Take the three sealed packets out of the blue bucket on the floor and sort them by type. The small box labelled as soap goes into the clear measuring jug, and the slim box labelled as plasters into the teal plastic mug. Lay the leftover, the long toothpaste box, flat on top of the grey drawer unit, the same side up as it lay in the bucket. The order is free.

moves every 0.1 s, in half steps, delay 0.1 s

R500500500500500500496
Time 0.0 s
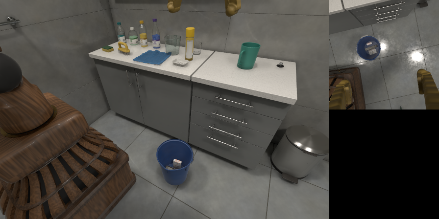C539 R522518370500600500581500441140

R499514504500502500500
R496538512500506500490
R492566519500512500500
R490588525500514500487
R489600530500516500500
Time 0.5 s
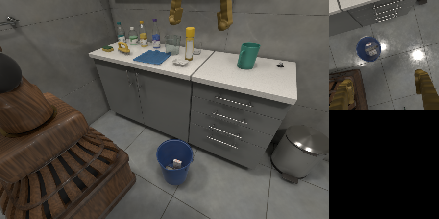C539 R521532373500600500576500435126

R489604530500518500491
R489606530501518498500
R488606531501518498491
R488604531501518498500
R489604530500516500490
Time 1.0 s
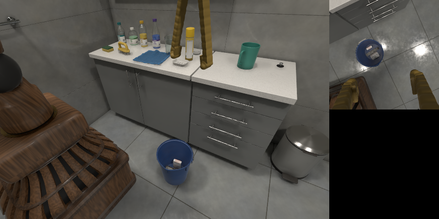C539 R518561382500600500564500423110

R489604530500516500500
R488606531501518498491
R488606531501518498500
R489604530503518500491
R489604530503518500500
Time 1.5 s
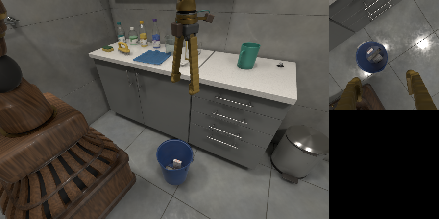C539 R515590390500600500550500414092

R489604530501516498490
R488606531500516500500
R488604531500518500491
R489606530501518498500
R490606528501518498491
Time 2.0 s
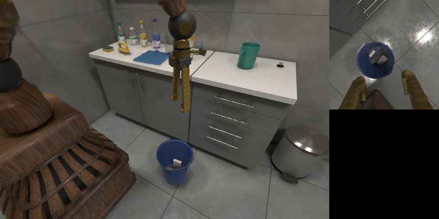C539 R512619398500600499535500406076

R490606525501518498500
R490606522501518498490
R492608519501518498500
R493608518501520498488
R495608516501520498500
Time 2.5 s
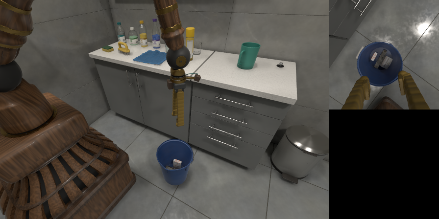C539 R510648404500600500518500402058

R494610513501520498487
R496610512500520500500
R497610507500522500488
R498606506501522498500
R499600504501520498493
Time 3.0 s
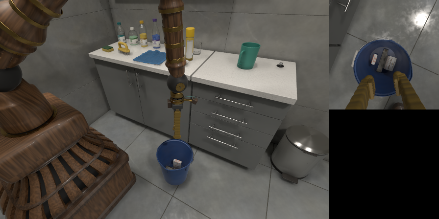C539 R509676407499600500500500400037

R499582502501516498500
R500558500500512497500
R502532501
hold
R500500500
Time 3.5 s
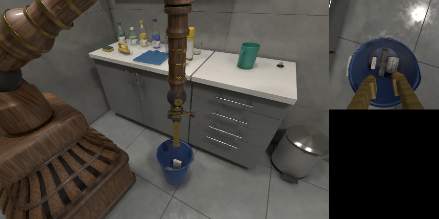C539 R509692407500600500489500401034

hold
R500500500500502500500
R502512507500506500500
R502532517500512500500
R503558528500520500500
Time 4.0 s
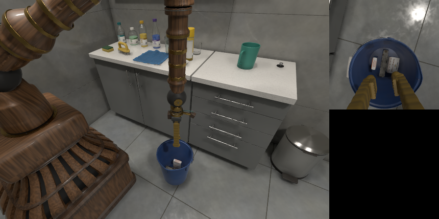C539 R509696409500600500485500401034

R506580538500528500500
R507592542501530498500
R504598539501528498500
R505600529501522498500
R505604519501514498500
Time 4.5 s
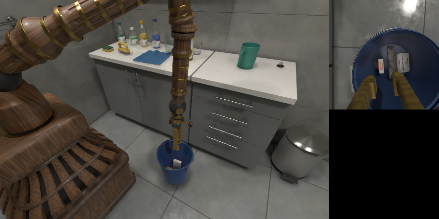C539 R511721419499600500461499408034

R502606510501508498500
R500606503
R500602500
R500598500
R498580499
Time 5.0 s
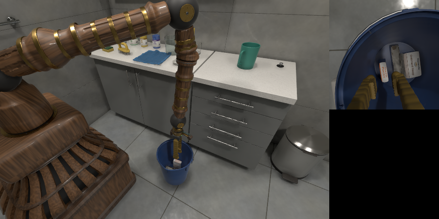C539 R511749420499600500458499409034

R498554499
R500530500
hold
hold
hold
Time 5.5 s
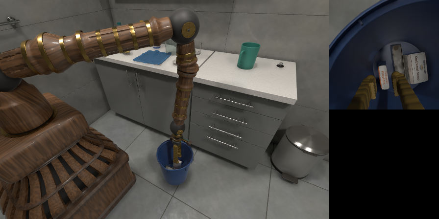C539 R511757420500600500458500409034

hold
R500514500
R500528500
R500532500
R500528500
R500526500
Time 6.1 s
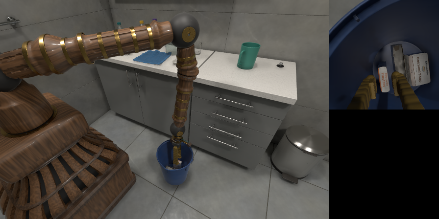C539 R511762420500600500458500409034

R500524500
R500522500
R500518500
R500510500
hold
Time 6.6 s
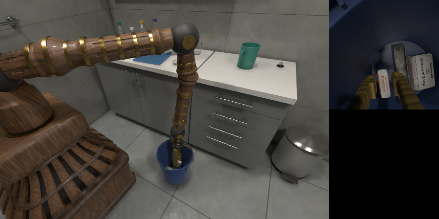C539 R511768420500600500458500409034

hold
R500500500500500500486
hold
hold
hold
hold
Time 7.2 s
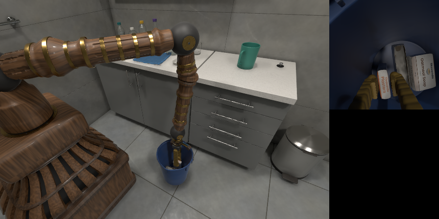C539 R511769420500600500458500409023

hold
hold
R500498500500500500497
R500498500500500500497
R500498500500500500497
R500500500500500500497
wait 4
R500476497
R498452496
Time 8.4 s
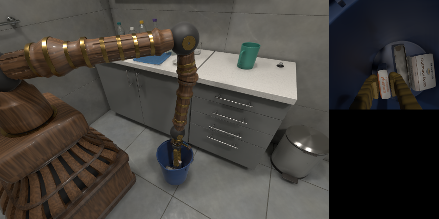C539 R511767420500600500458500409022

R498434496
R498428496
R498414496
R497402495
R498394493500502500500
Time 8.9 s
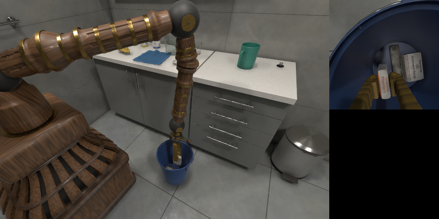C539 R510745419501600500458501409022

R496392492
R496390492
R498390493
R498392493499502504500
R496392492
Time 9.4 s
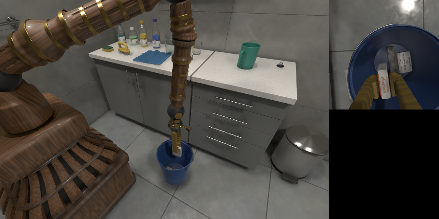C539 R509716417501600500456501410022

R498392493499500502500
R498392496
R501392498499496502500
R504390498499492502500
R504390498499490502500
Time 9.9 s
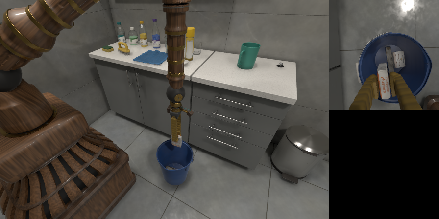C539 R509689416501600500458501409022

R506392499499490502500
R507392501500488503500
R507392501500488503500
R507392501499488502500
R507392501499488502500
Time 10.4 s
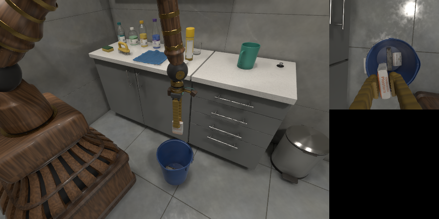C539 R511657416500600500469500405022

R507390501500488500500
R507390501500488500500
R507392501499488502500
R509392502500488503500
R509392502502488501500
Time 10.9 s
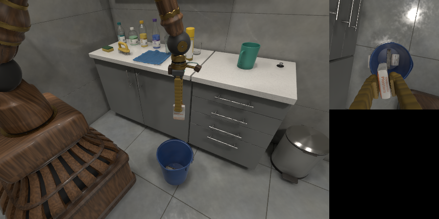C539 R513627416500600500480500402022

R507392501500488500500
R506392499499488502500
R507390501499488502500
R509390502499488502500
R507392503499488502500
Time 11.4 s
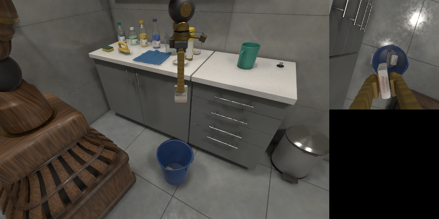C539 R515597416500600500492500400022

R513394506500488500500
R518394509500486500500
R529398515500486500500
R537402522500484503500
R546408529500484503500
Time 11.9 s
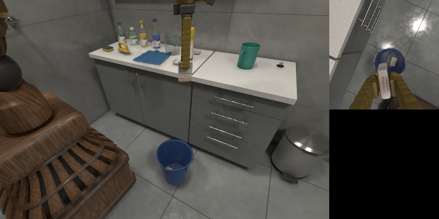C539 R521569419500600500505500400022

R555416537500484500500
R565428544500484500500
R574440552500484500500
R580454557500484500500
R585466558501486498500
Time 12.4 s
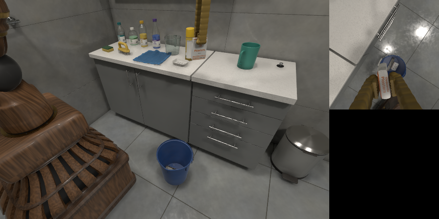C539 R539550431499600499520500402022

R588480560501488498500
R588488563501488498500
R590494564501488498500
R590500564501490498500
R590502564501490498500
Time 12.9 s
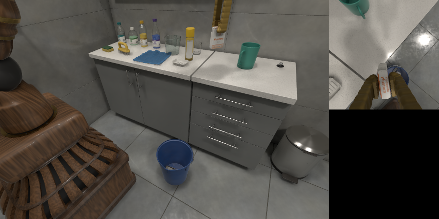C539 R563546448499600499531500405022

R588502563503490497500
R589502561503490497500
R590504564501490498500
R590504564501492498500
R589504561503492497500
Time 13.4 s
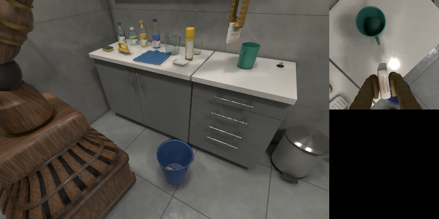C539 R588547465499600499539500408022

R592506558503492497500
R594510555501494498500
R592514548
R584516539
R566514527501498496500
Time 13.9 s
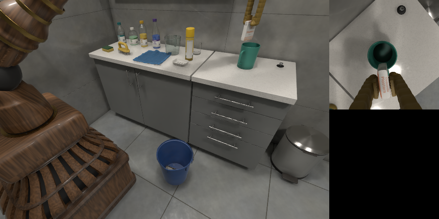C539 R612549479499600500543500410022

R545512518
R522504510501500498500
hold
hold
hold
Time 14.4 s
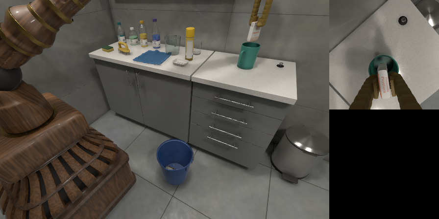C539 R618551481500600500544500410022

R502518501
R502536501
R500550503
R500552503
R500558500
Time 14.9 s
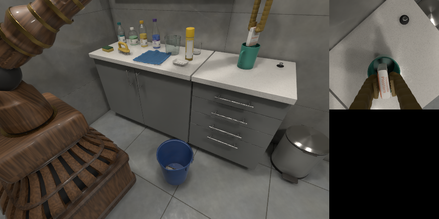C539 R618561482500600500544500410022

R500556500
R500550500
R500542500
R500536500
R500530500
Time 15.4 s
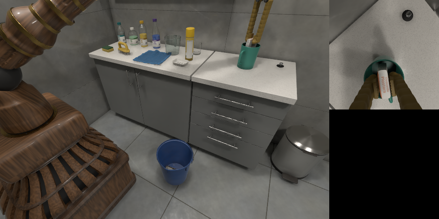C539 R618574481500600500544500410022

R500526500
R500526500
R500528500
R498528499
R500526500
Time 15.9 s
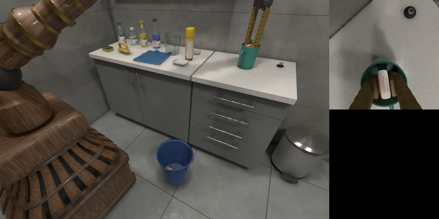C539 R618581481500600500544500410022

R500526500
R500526500
R500522500500500500504
R500514500
hold
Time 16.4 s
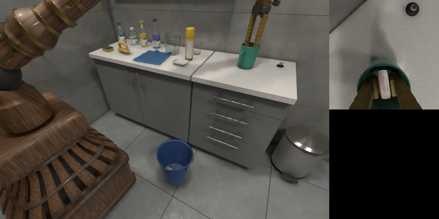C539 R618588481500600500544500410022

hold
hold
hold
hold
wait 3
R500478500
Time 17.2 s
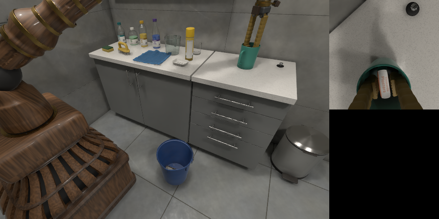C539 R618588481500600500544500410026

R500458500
R500446500
R497446500
R496440499
R487440494
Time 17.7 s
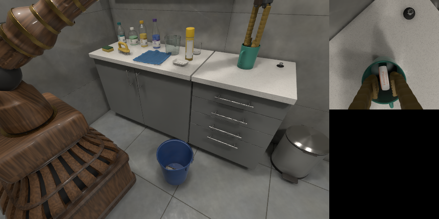C539 R618574481500600500544500410026

R463446478500506500500
R438454463500514500500
R419470451500520500500
R411494441500524500500
R408504436500528500500
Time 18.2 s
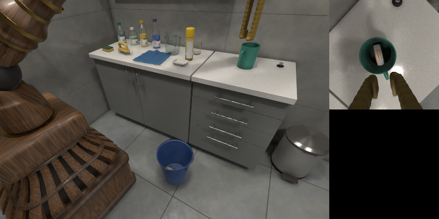C539 R601566471501600500531500405026

R408502436499528502500
R406502438499528502500
R408504439499528502500
R408502439499528504500
R408502439499528504500
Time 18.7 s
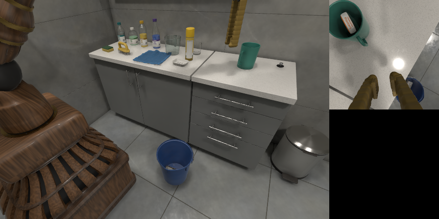C539 R575567454501600501505500400026

R408504439499528502500
R406504438499530502500
R408508439499530504500
R409514440499530504500
R411522439499532502500
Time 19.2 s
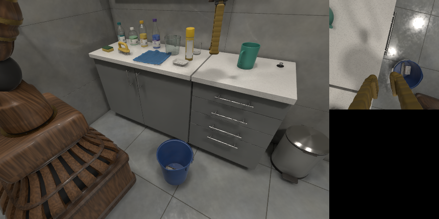C539 R550570438501600501477501403026

R412530440499536502500
R415540442499538502500
R420552446497538503506
R428562450499538504500
R437572454500538503514
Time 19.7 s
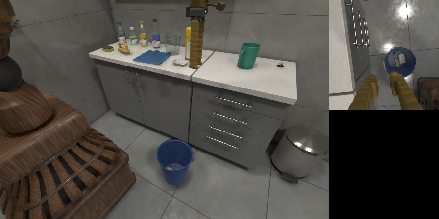C539 R530580424501600500448501415026

R444580461499538502500
R451588466499538502515
R457596471499536502500
R466600475500536500507
R475606480500534500500
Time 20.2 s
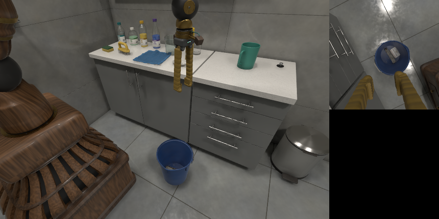C539 R515607414500600500419501441051

R480608484500534500510
R484608487500532500500
R486608489498532499509
R486608489498532499500
R488608490500530500508
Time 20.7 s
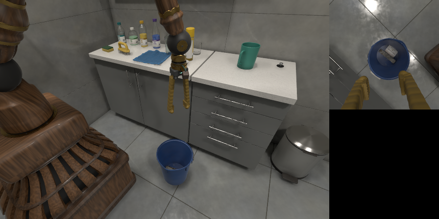C539 R511637410500600500405500469067

R489608488500530500500
R487608487500532500509
R486608489501532498500
R486608489500532497509
R488608490498532499500
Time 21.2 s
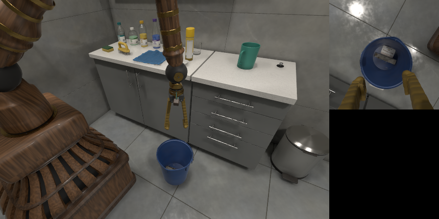C539 R507667407500600500400500498084

R488608490500530500509
R488610490501530498500
R489610488500530497507
R490608490500526497500
R490608490501522498500
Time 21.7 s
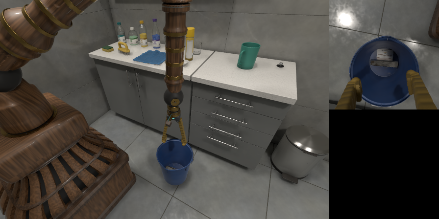C539 R504697405500600500403500526097

R492608491501516498500
R495610491501512498500
R496610492500508497500
R496610492500506497500
R497608495498506499500
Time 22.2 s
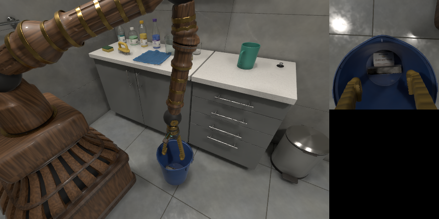C539 R503727402500600500407500536097

R498608493500506500500
R498610493501504498500
R496610492500504497500
R495604493500506497500
R497594495
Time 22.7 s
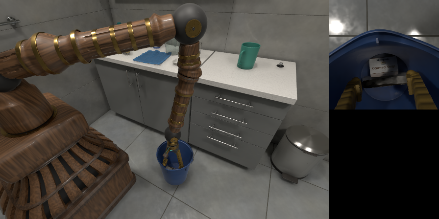C539 R502757400499600500409499541097

R500572497501504498500
R500548497
R500522497
R500506500
hold
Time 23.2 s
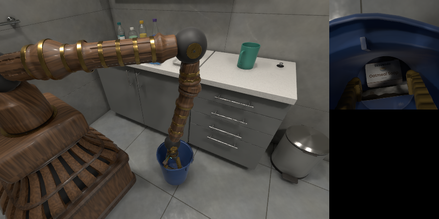C539 R502768400500600500409500542097

hold
R498514499498500499497
R498530499
R497534500
R500530500
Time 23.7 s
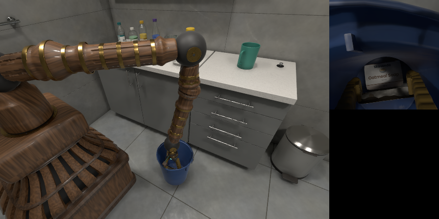C539 R501773400500600499409500542094

R500528500
R500526500
R500524500
R500520500
R500512500
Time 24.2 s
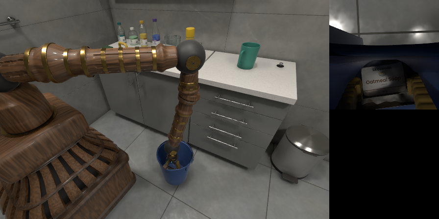C539 R501780400500600499409500542094

hold
hold
R500500500500500500490
hold
hold
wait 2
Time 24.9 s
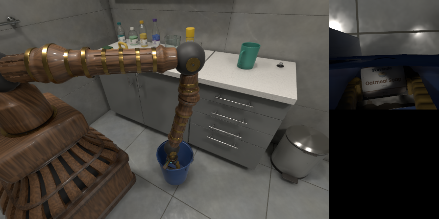C539 R501781400500600500410500543094

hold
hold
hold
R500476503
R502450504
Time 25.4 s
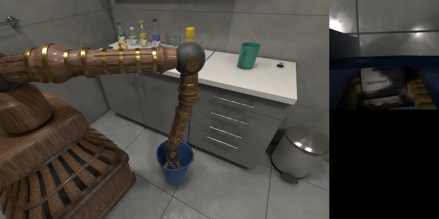C539 R501781400500600500410500543093

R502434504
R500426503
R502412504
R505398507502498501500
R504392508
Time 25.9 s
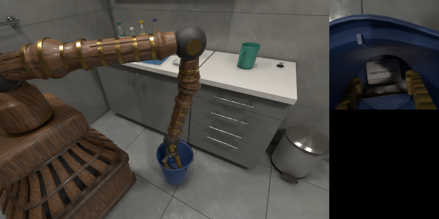C539 R502763401501600500409501543094

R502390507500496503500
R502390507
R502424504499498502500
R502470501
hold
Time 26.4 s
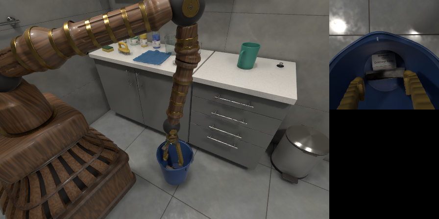C539 R503735402501600500408501540085

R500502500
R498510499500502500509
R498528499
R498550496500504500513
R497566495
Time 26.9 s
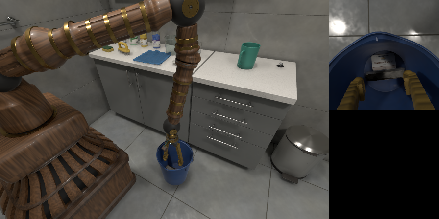C539 R502740402501600500409501541086

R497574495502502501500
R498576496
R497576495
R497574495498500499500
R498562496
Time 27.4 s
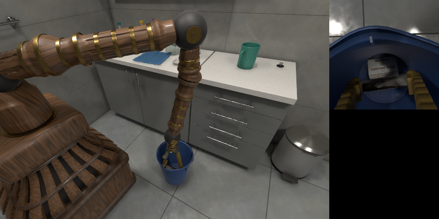C539 R502760401499600500409499543098

R497546497
R497528497
hold
hold
hold
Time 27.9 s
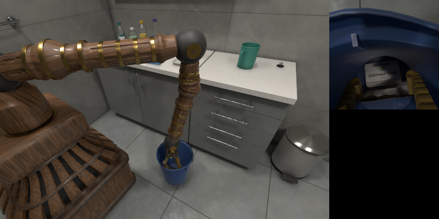C539 R501769400500600500409500543098

hold
R500516500500500500497
R500530500
R500534500
R500530500
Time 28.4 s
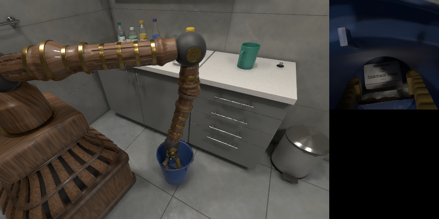C539 R501774400500600500410500543095

R500528500
R503526500
R500524500
R498520499
R500512500
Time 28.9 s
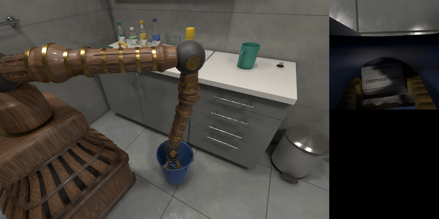C539 R501781400500600500410500543095

hold
hold
R500500500500500500490
hold
hold
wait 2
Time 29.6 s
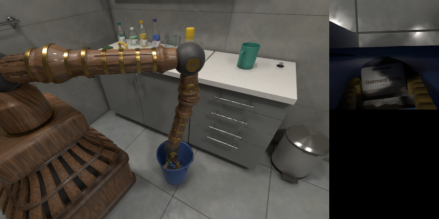C539 R501781400500600500410500543095

hold
hold
hold
hold
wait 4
R500484500500500500504
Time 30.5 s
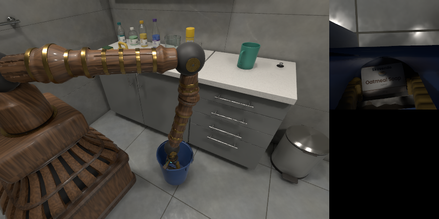C539 R501781400500600500410500543094

R500468503
R500460503
R500462500
R502464501
R502470501
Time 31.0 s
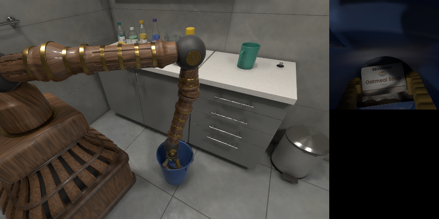C539 R501773400500600500410500543094

R499482502
hold
hold
hold
R502474501
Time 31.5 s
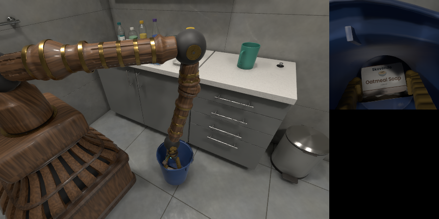C539 R501770401500600500410500543094

R503448503500498500500
R503420505
R501404506502498501500
R503394505500496503500
R503392505
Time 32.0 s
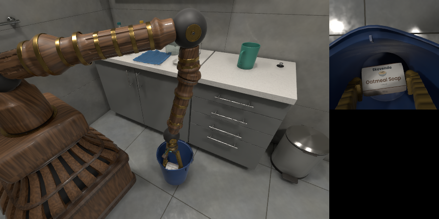C539 R502752402501600500409501541094

R504390508499498502500
R504390508500496500500
R503390505
R503390505500498503500
R505392507500496503500
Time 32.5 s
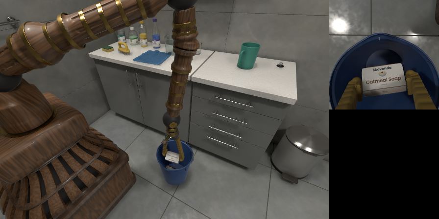C539 R503719404501600500408501538094

R504392508
R507392508499494502500
R508392509499490502500
R508400509499488502500
R509410508500488500500
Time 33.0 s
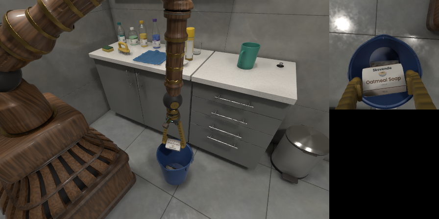C539 R505690406500600500405500531094

R511410509500488500500
R512402510500486503500
R513396513500484503500
R513394513500482500500
R514394511500484500500
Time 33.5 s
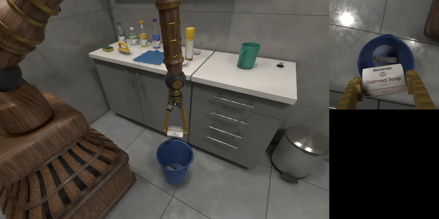C539 R508664409500600500402500518094

R514392511500484500500
R514392511500484503500
R514392511499482502500
R514392511500482500500
R514392511500484500500
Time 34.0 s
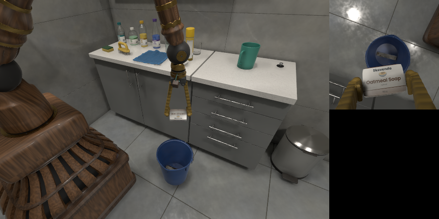C539 R512634412500600500400500502094

R516394513502484501500
R517394514500482500500
R522396518497482500500
R530398524497482500500
R541406533496480499500
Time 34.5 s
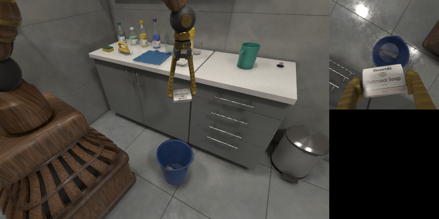C539 R517606416500600499401500485094

R553416540494478498500
R565430547493478497500
R574446554491478495500
R581462559489478494500
R584478562488480493500
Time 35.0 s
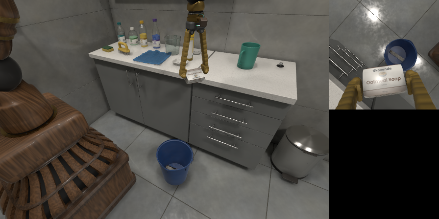C539 R535589429504600491406500465094

R587490564489482491500
R588500563488482490500
R590502564486484492500
R590504564488484493500
R585508563488486493500
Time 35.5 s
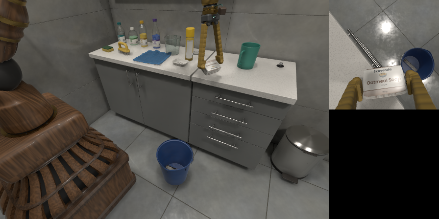C539 R560588447511597480413499451093

R584510562489486491500
R571522552489488491500
R548542533492492494500
R525556517
R508558506
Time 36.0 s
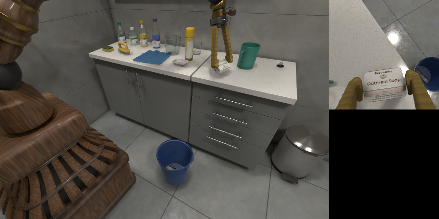C539 R575597458517595473417498444093

R500550500501498498500
R500538497
R498524496
R498510499
hold
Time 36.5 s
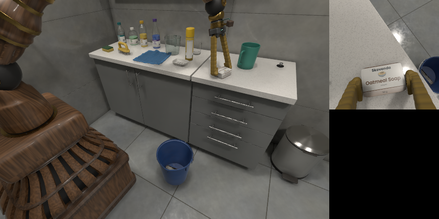C539 R575605458519595474418500443093

hold
R500498500500500500500
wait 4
R500500500500500500513
hold
hold
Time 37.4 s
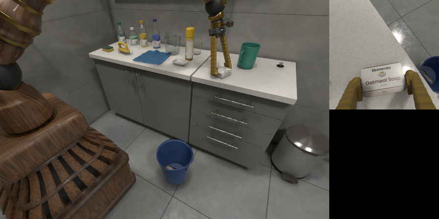C539 R576605458519595474418500443093

hold
hold
hold
hold
hold
R498478499499498502500
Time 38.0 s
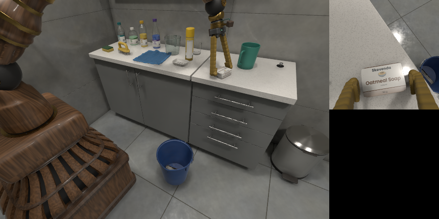C539 R576605458519595474418500443106

R498458499499496504500
R502448501499490507500
R503452500499484507497
R506470502501476508500
R507490503501470511496
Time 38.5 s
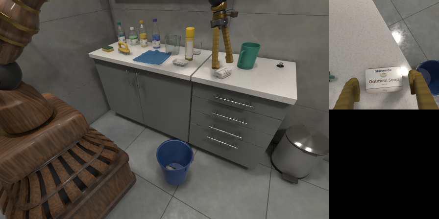C539 R576594458516596476426496433106

R509502505502466514500
R508502506503466512497
R509502505504466511500
R509500505504466511500
R509500505503466512500
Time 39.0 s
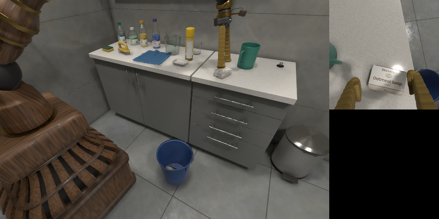C539 R578594460512598483452490413100

R509500505503464512497
R509500505503464512500
R507500503503466512497
R507500503503466512500
R507500503502466514497
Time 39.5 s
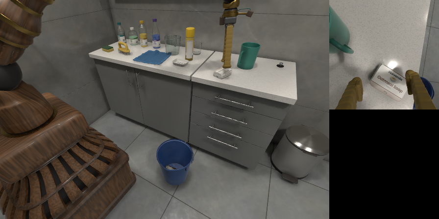C539 R581595461505599488484489402094

R507502503502466514500
R507500503502466514497
R507500503500468516500
R507502503499468517497
R507502503499466517500
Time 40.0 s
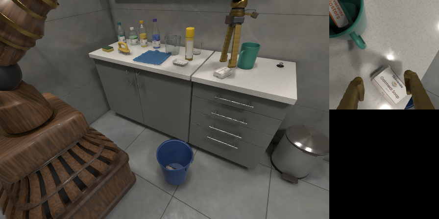C539 R583595462494599488517489402085

R507500503500466516500
R507500503500468516500
R507498503502470517495
R505502504502470517500
R506500502503472515500
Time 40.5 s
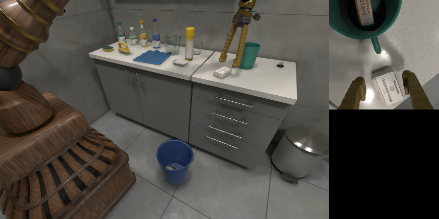C539 R585595462484598486544495411080

R504500501503478512500
R503500500502486507500
R502500501500494503500
hold
hold
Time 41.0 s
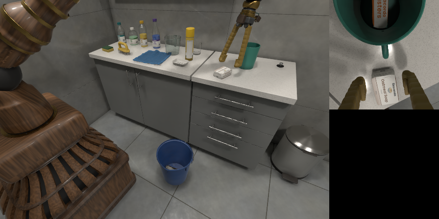C539 R586595463478596485557500418080

hold
R497518500500496500493
R496536502500494500500
R496542502500496500500
R500534500
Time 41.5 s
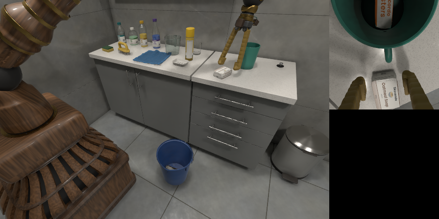C539 R585601463479596484559500420078

R500530500
R500526500
R500514500
R500504500500498500500
R500500500500498500484
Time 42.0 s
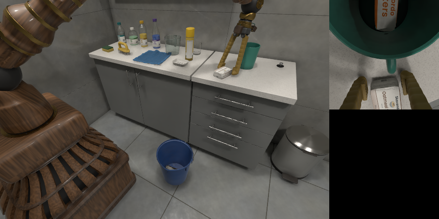C539 R585607463479596484560500420073

hold
hold
hold
hold
hold
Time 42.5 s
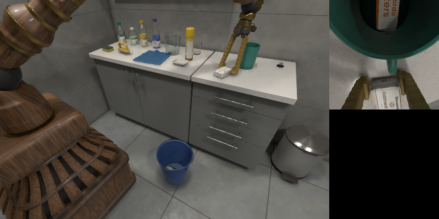C539 R585607463479596484560500420062

hold
hold
R498498499500500500493
R498498499500500500504
R500498500
hold
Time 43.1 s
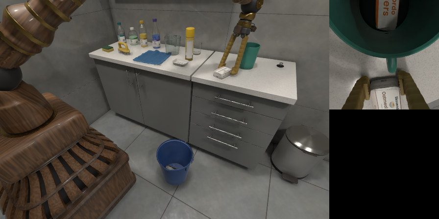C539 R585607463479597484560500420061

hold
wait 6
R497474500501502496500
R494452501503502493500
R483434502507504485500
R469432501508510481500
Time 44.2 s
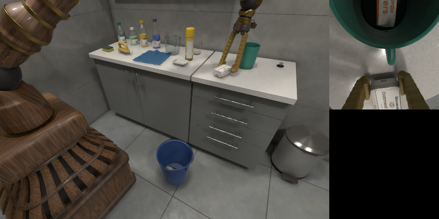C539 R584600463483598486559499420061

R459434500512512476500
R452444500512514476500
R446444500514514476500
R443442503516514474500
R438440510517512473500
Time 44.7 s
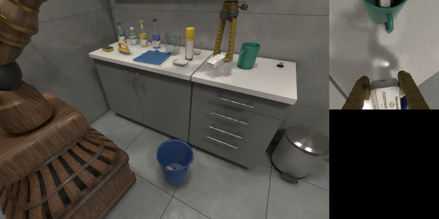C539 R572585464506600498549496413061

R433442520520510472500
R427444534520506472500
R421450547518500474500
R421456560517496475500
R423464567516492477500
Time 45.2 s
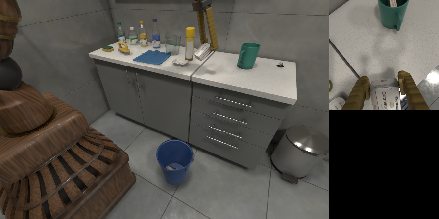C539 R553570472533593514543498410061

R427470572515488478500
R427474578513486480500
R427476578513486480500
R429478579513486480500
R428476580515484481500
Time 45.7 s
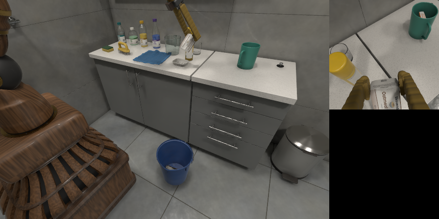C539 R533563493550581530552500415061

R424478585514486483500
R421478588515486481500
R424478585515484481500
R427476585517482483500
R428476583518482481500
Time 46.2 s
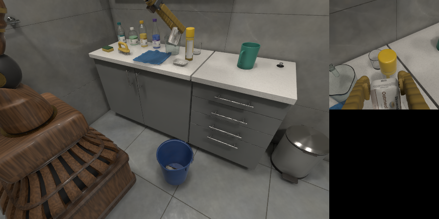C539 R515557512558568545561499421061

R433478587519484482500
R442480592519484482500
R471484597518486484500
R505492602517488485500
R535498597514492488500
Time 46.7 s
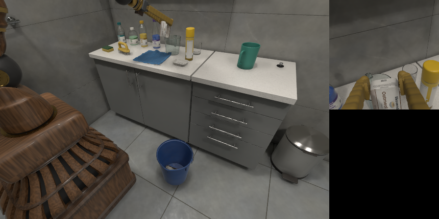C539 R501551538562547563571500430061

R555502585513496490500
R554504564509498492500
R542504544
R526502526503500497500
hold
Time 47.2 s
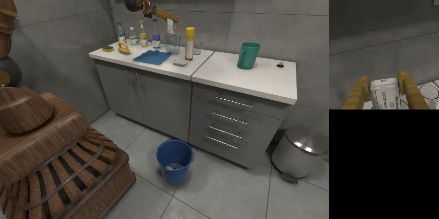C539 R512552556563538567573500432061

hold
hold
hold
hold
R500508497505498497500
R497516495509498492500
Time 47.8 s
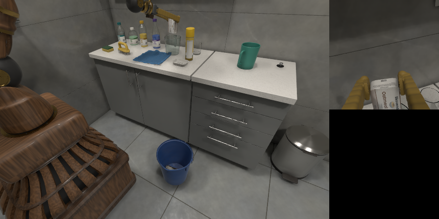C539 R512552557564537568573500432061

R495526493510500490500
R495536493509500492500
R497546495507500495500
R498552499
R500554500
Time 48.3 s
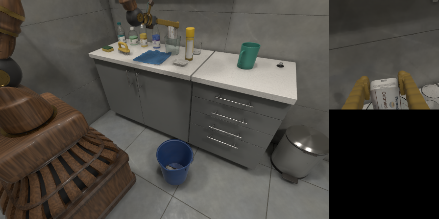C539 R511563555565528571573500432061

R500550500
R500542500
R500532500
R500524500
R500516500500500500510
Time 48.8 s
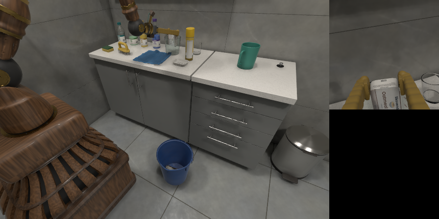C539 R511574555565528571573500432061

R500508500500500500507
hold
hold
hold
hold
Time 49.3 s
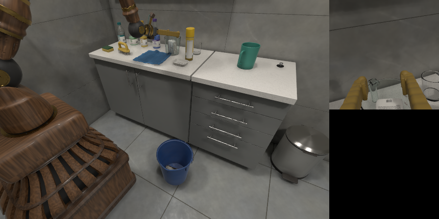C539 R511575555565528571573500432070

hold
hold
hold
hold
hold
R487484484
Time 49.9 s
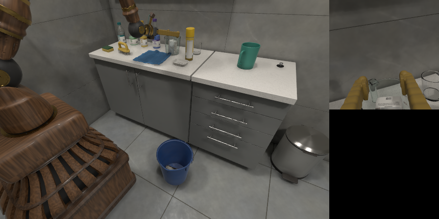C539 R511575555565528571573500432068

R474468469
R463460457499500502500
R452462448495500503500
R439472436491500508500
R433486423487500513500
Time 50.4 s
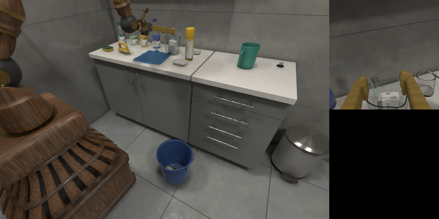C539 R500567543564532570573500432068

R436494413485502516500
R447498403483506517500
R469502395485510519500
R488504390487512520500
R505506388489516520500
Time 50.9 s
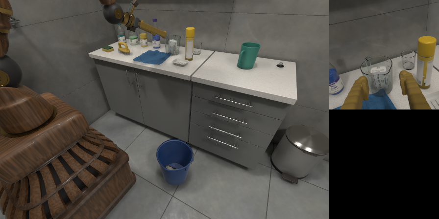C539 R488566519562548562570502429068

R518506389491518518500
R522508387492520519500
R523506388492522519500
R523506388493524518500
R522508387493524518500
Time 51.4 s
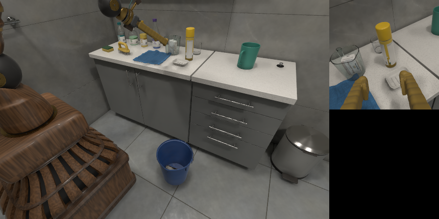C539 R492568489562562549556509418068

R523510388493524518500
R523514388492526519500
R523522388492528519500
R524530391492528519500
R521542394494526521500
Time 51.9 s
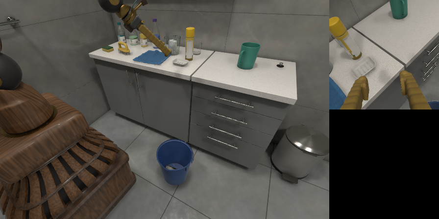C539 R498573456558575531533513407068

R520550398495526522500
R519562405495528522500
R519574413495526522497
R516584423495524522500
R514592432495522522500
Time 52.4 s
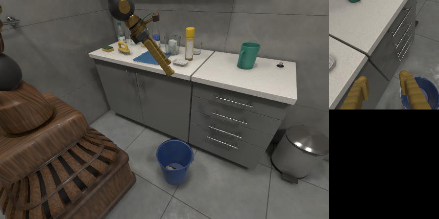C539 R502591432547586518509516402068

R512598443495520519500
R509602453496518517496
R508606465496516517500
R505608471497516516500
R502610478497514516500
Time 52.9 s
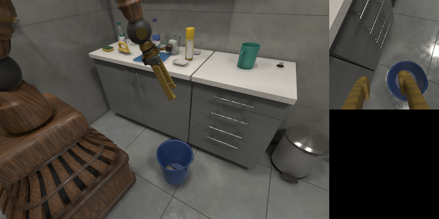C539 R504619421534594509490514401064

R502610481497512516500
R503610484497510516500
R501608483499512514497
R501608483499512514500
R503608484499512514500
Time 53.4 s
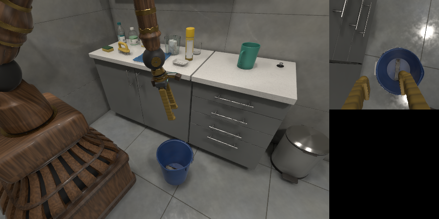C539 R505649416520598505478510403064

R503610484497512513500
R503610484497512513496
R501608483497510516500
R501608483497510516500
R503608484497512513500
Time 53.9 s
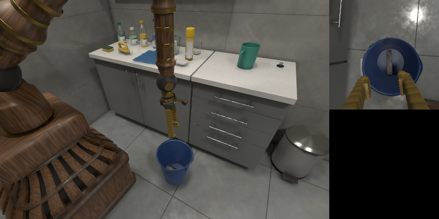C539 R505679412506600501467503406060

R503610487498512512500
R503610487498510509500
R503610490499508507497
R505608494501506506500
R505608497503504503500
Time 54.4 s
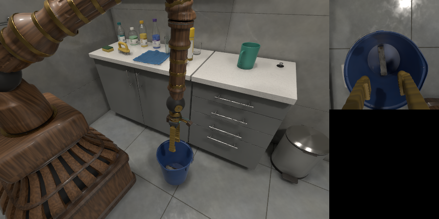C539 R506707409497600500459498409060

R504610498
R503610500503502500500
R506608502504504498500
R504608501
R502610501
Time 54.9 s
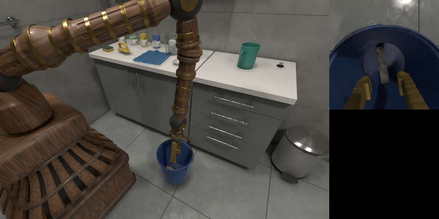C539 R507740408495600502456500410057

R500610503501500498500
R497604503
R497594503
R497572503
R499548502
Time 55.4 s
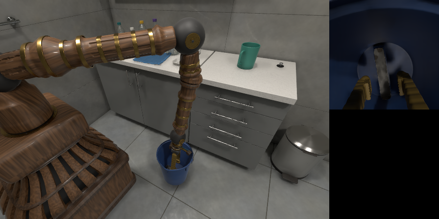C539 R506765409495600503456500410057

R499522502
hold
hold
hold
R502520501500498500497
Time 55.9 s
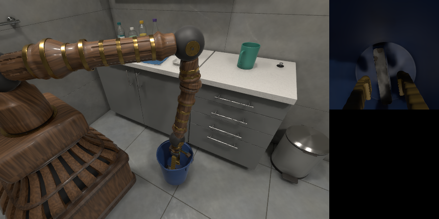C539 R506769409496600503456501410057

R502538501500498500495
R499542502
R502538501
R500538503
R499534502
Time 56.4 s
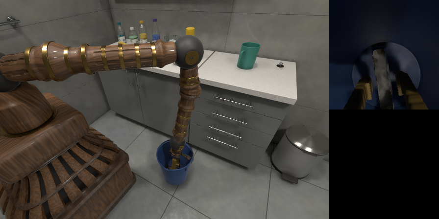C539 R506780410495600503457500410052

R499530502
R500526500
R500514500
R500504500
hold
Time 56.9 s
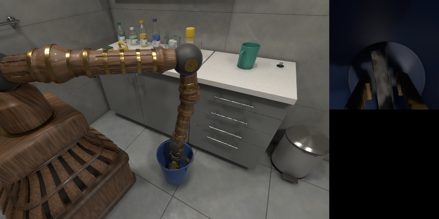C539 R506785410496600503457501410052

R500500500500500500481
hold
hold
hold
hold
hold
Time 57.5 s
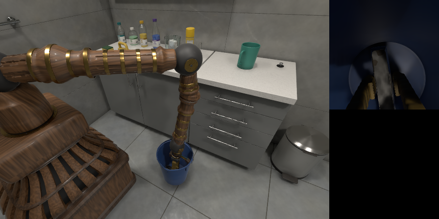C539 R506785410496600503457501410036

hold
hold
R500476500500500500495
R501450498
R503432497
R503424497
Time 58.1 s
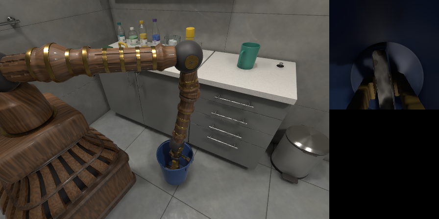C539 R506779409496600503457501410036

R504410498
R504396498
R504390498
R504390498
R503388497
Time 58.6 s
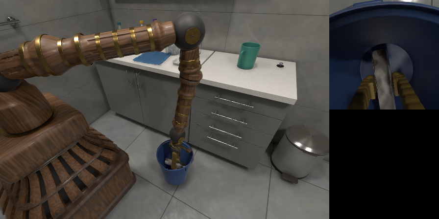C539 R507753409497600503457501410036

R500388497499500502500
R496388499497500500500
R492388501
R492388501496500502500
R494390501
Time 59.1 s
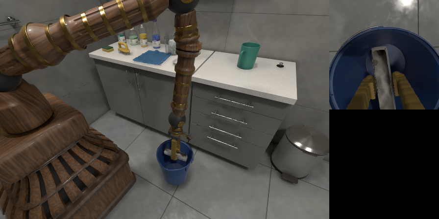C539 R507722409497600502457500410036

R496390502497502500500
R497390503497502500500
R502392504
R506394505
R508392506500502500500
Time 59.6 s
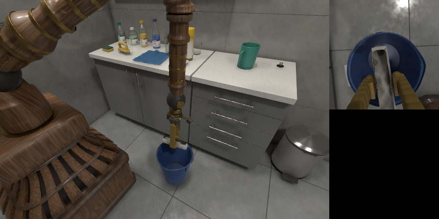C539 R507693410497600499456498410036

R511390509
R512390510
R511390509500502500500
R512390507
R514390508
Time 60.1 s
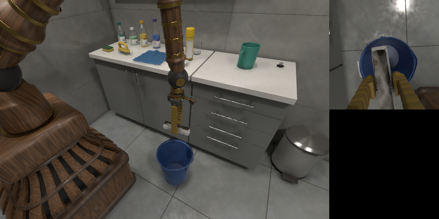C539 R509663412498600500454499411036

R514390508500502500500
R512388510
R511388509
R512390507500502500500
R512390507
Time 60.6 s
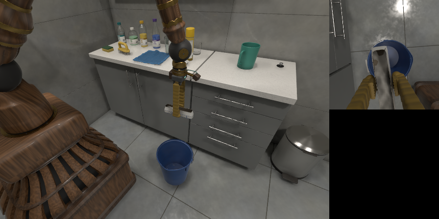C539 R512636414499600500453499412036

R512390510
R520392513
R526394518501500498500
R537400527
R549408534
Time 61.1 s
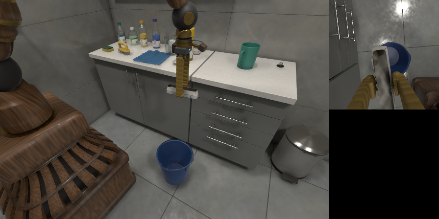C539 R518604418500600500453500412036

R563426546
R574442554502498501500
R581462559
R585476563503496500500
R588490566503496500500
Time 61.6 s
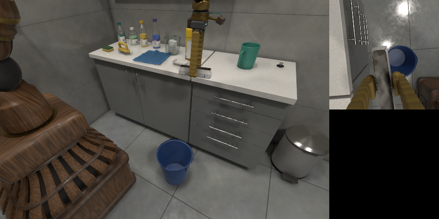C539 R537588431498600500454499411036

R588498566504498501500
R588502566504498501500
R588504566
R585508563501498498500
R579516558503498500500
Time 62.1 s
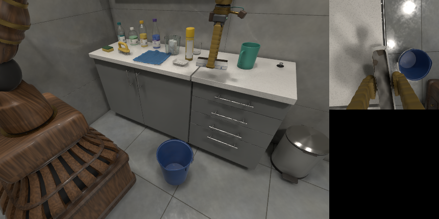C539 R561588449496600502456499410036

R557534541
R531554522
R512562507
R502558501
R498542499
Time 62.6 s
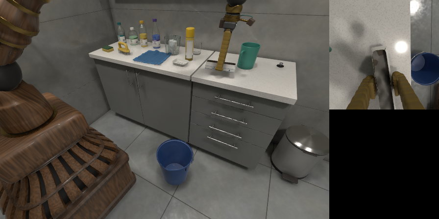C539 R572601457495600503456500410036

R498528499
R498514499500498500500
hold
hold
R500498500500500500517
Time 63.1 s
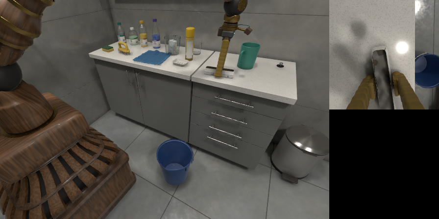C539 R572606457496600503457501410036

hold
hold
hold
hold
hold
hold
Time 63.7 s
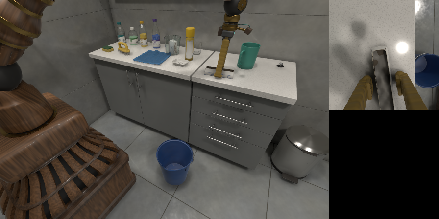C539 R572606457496600503457501410053

hold
R500498500500500500503
R500482500
R500462500500500500509
R498442499
R498432496500500500516
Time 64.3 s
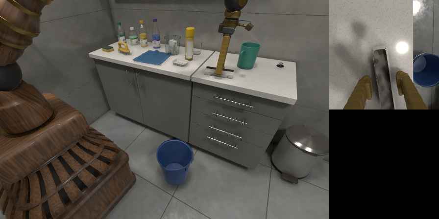C539 R572601457496600503457501410055

R496424489
R488426480500500500511
R479428462
R470436448499500502511
R465442444
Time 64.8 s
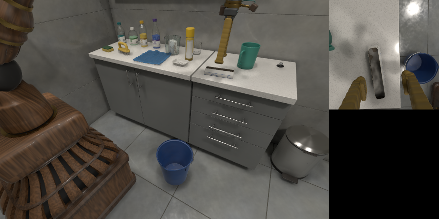C539 R567580449496600503457501410081

R467450448499500502505
R476464460
R486476473
R490490487
R497496495
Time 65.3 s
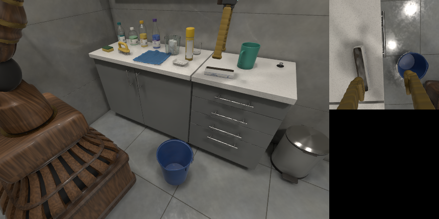C539 R561571440496600503457501410086

hold
hold
hold
hold
hold
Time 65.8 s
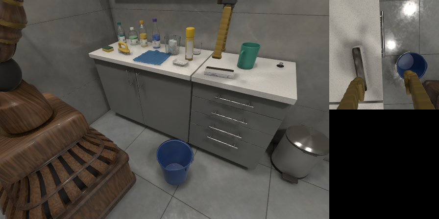C539 R561571439496600502457500410086

hold
hold
hold
hold
hold
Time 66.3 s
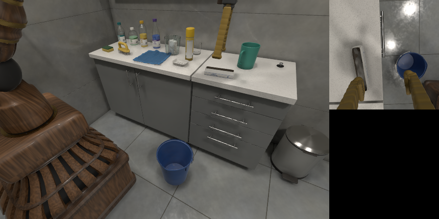C539 R561571439496600502457500410086

done
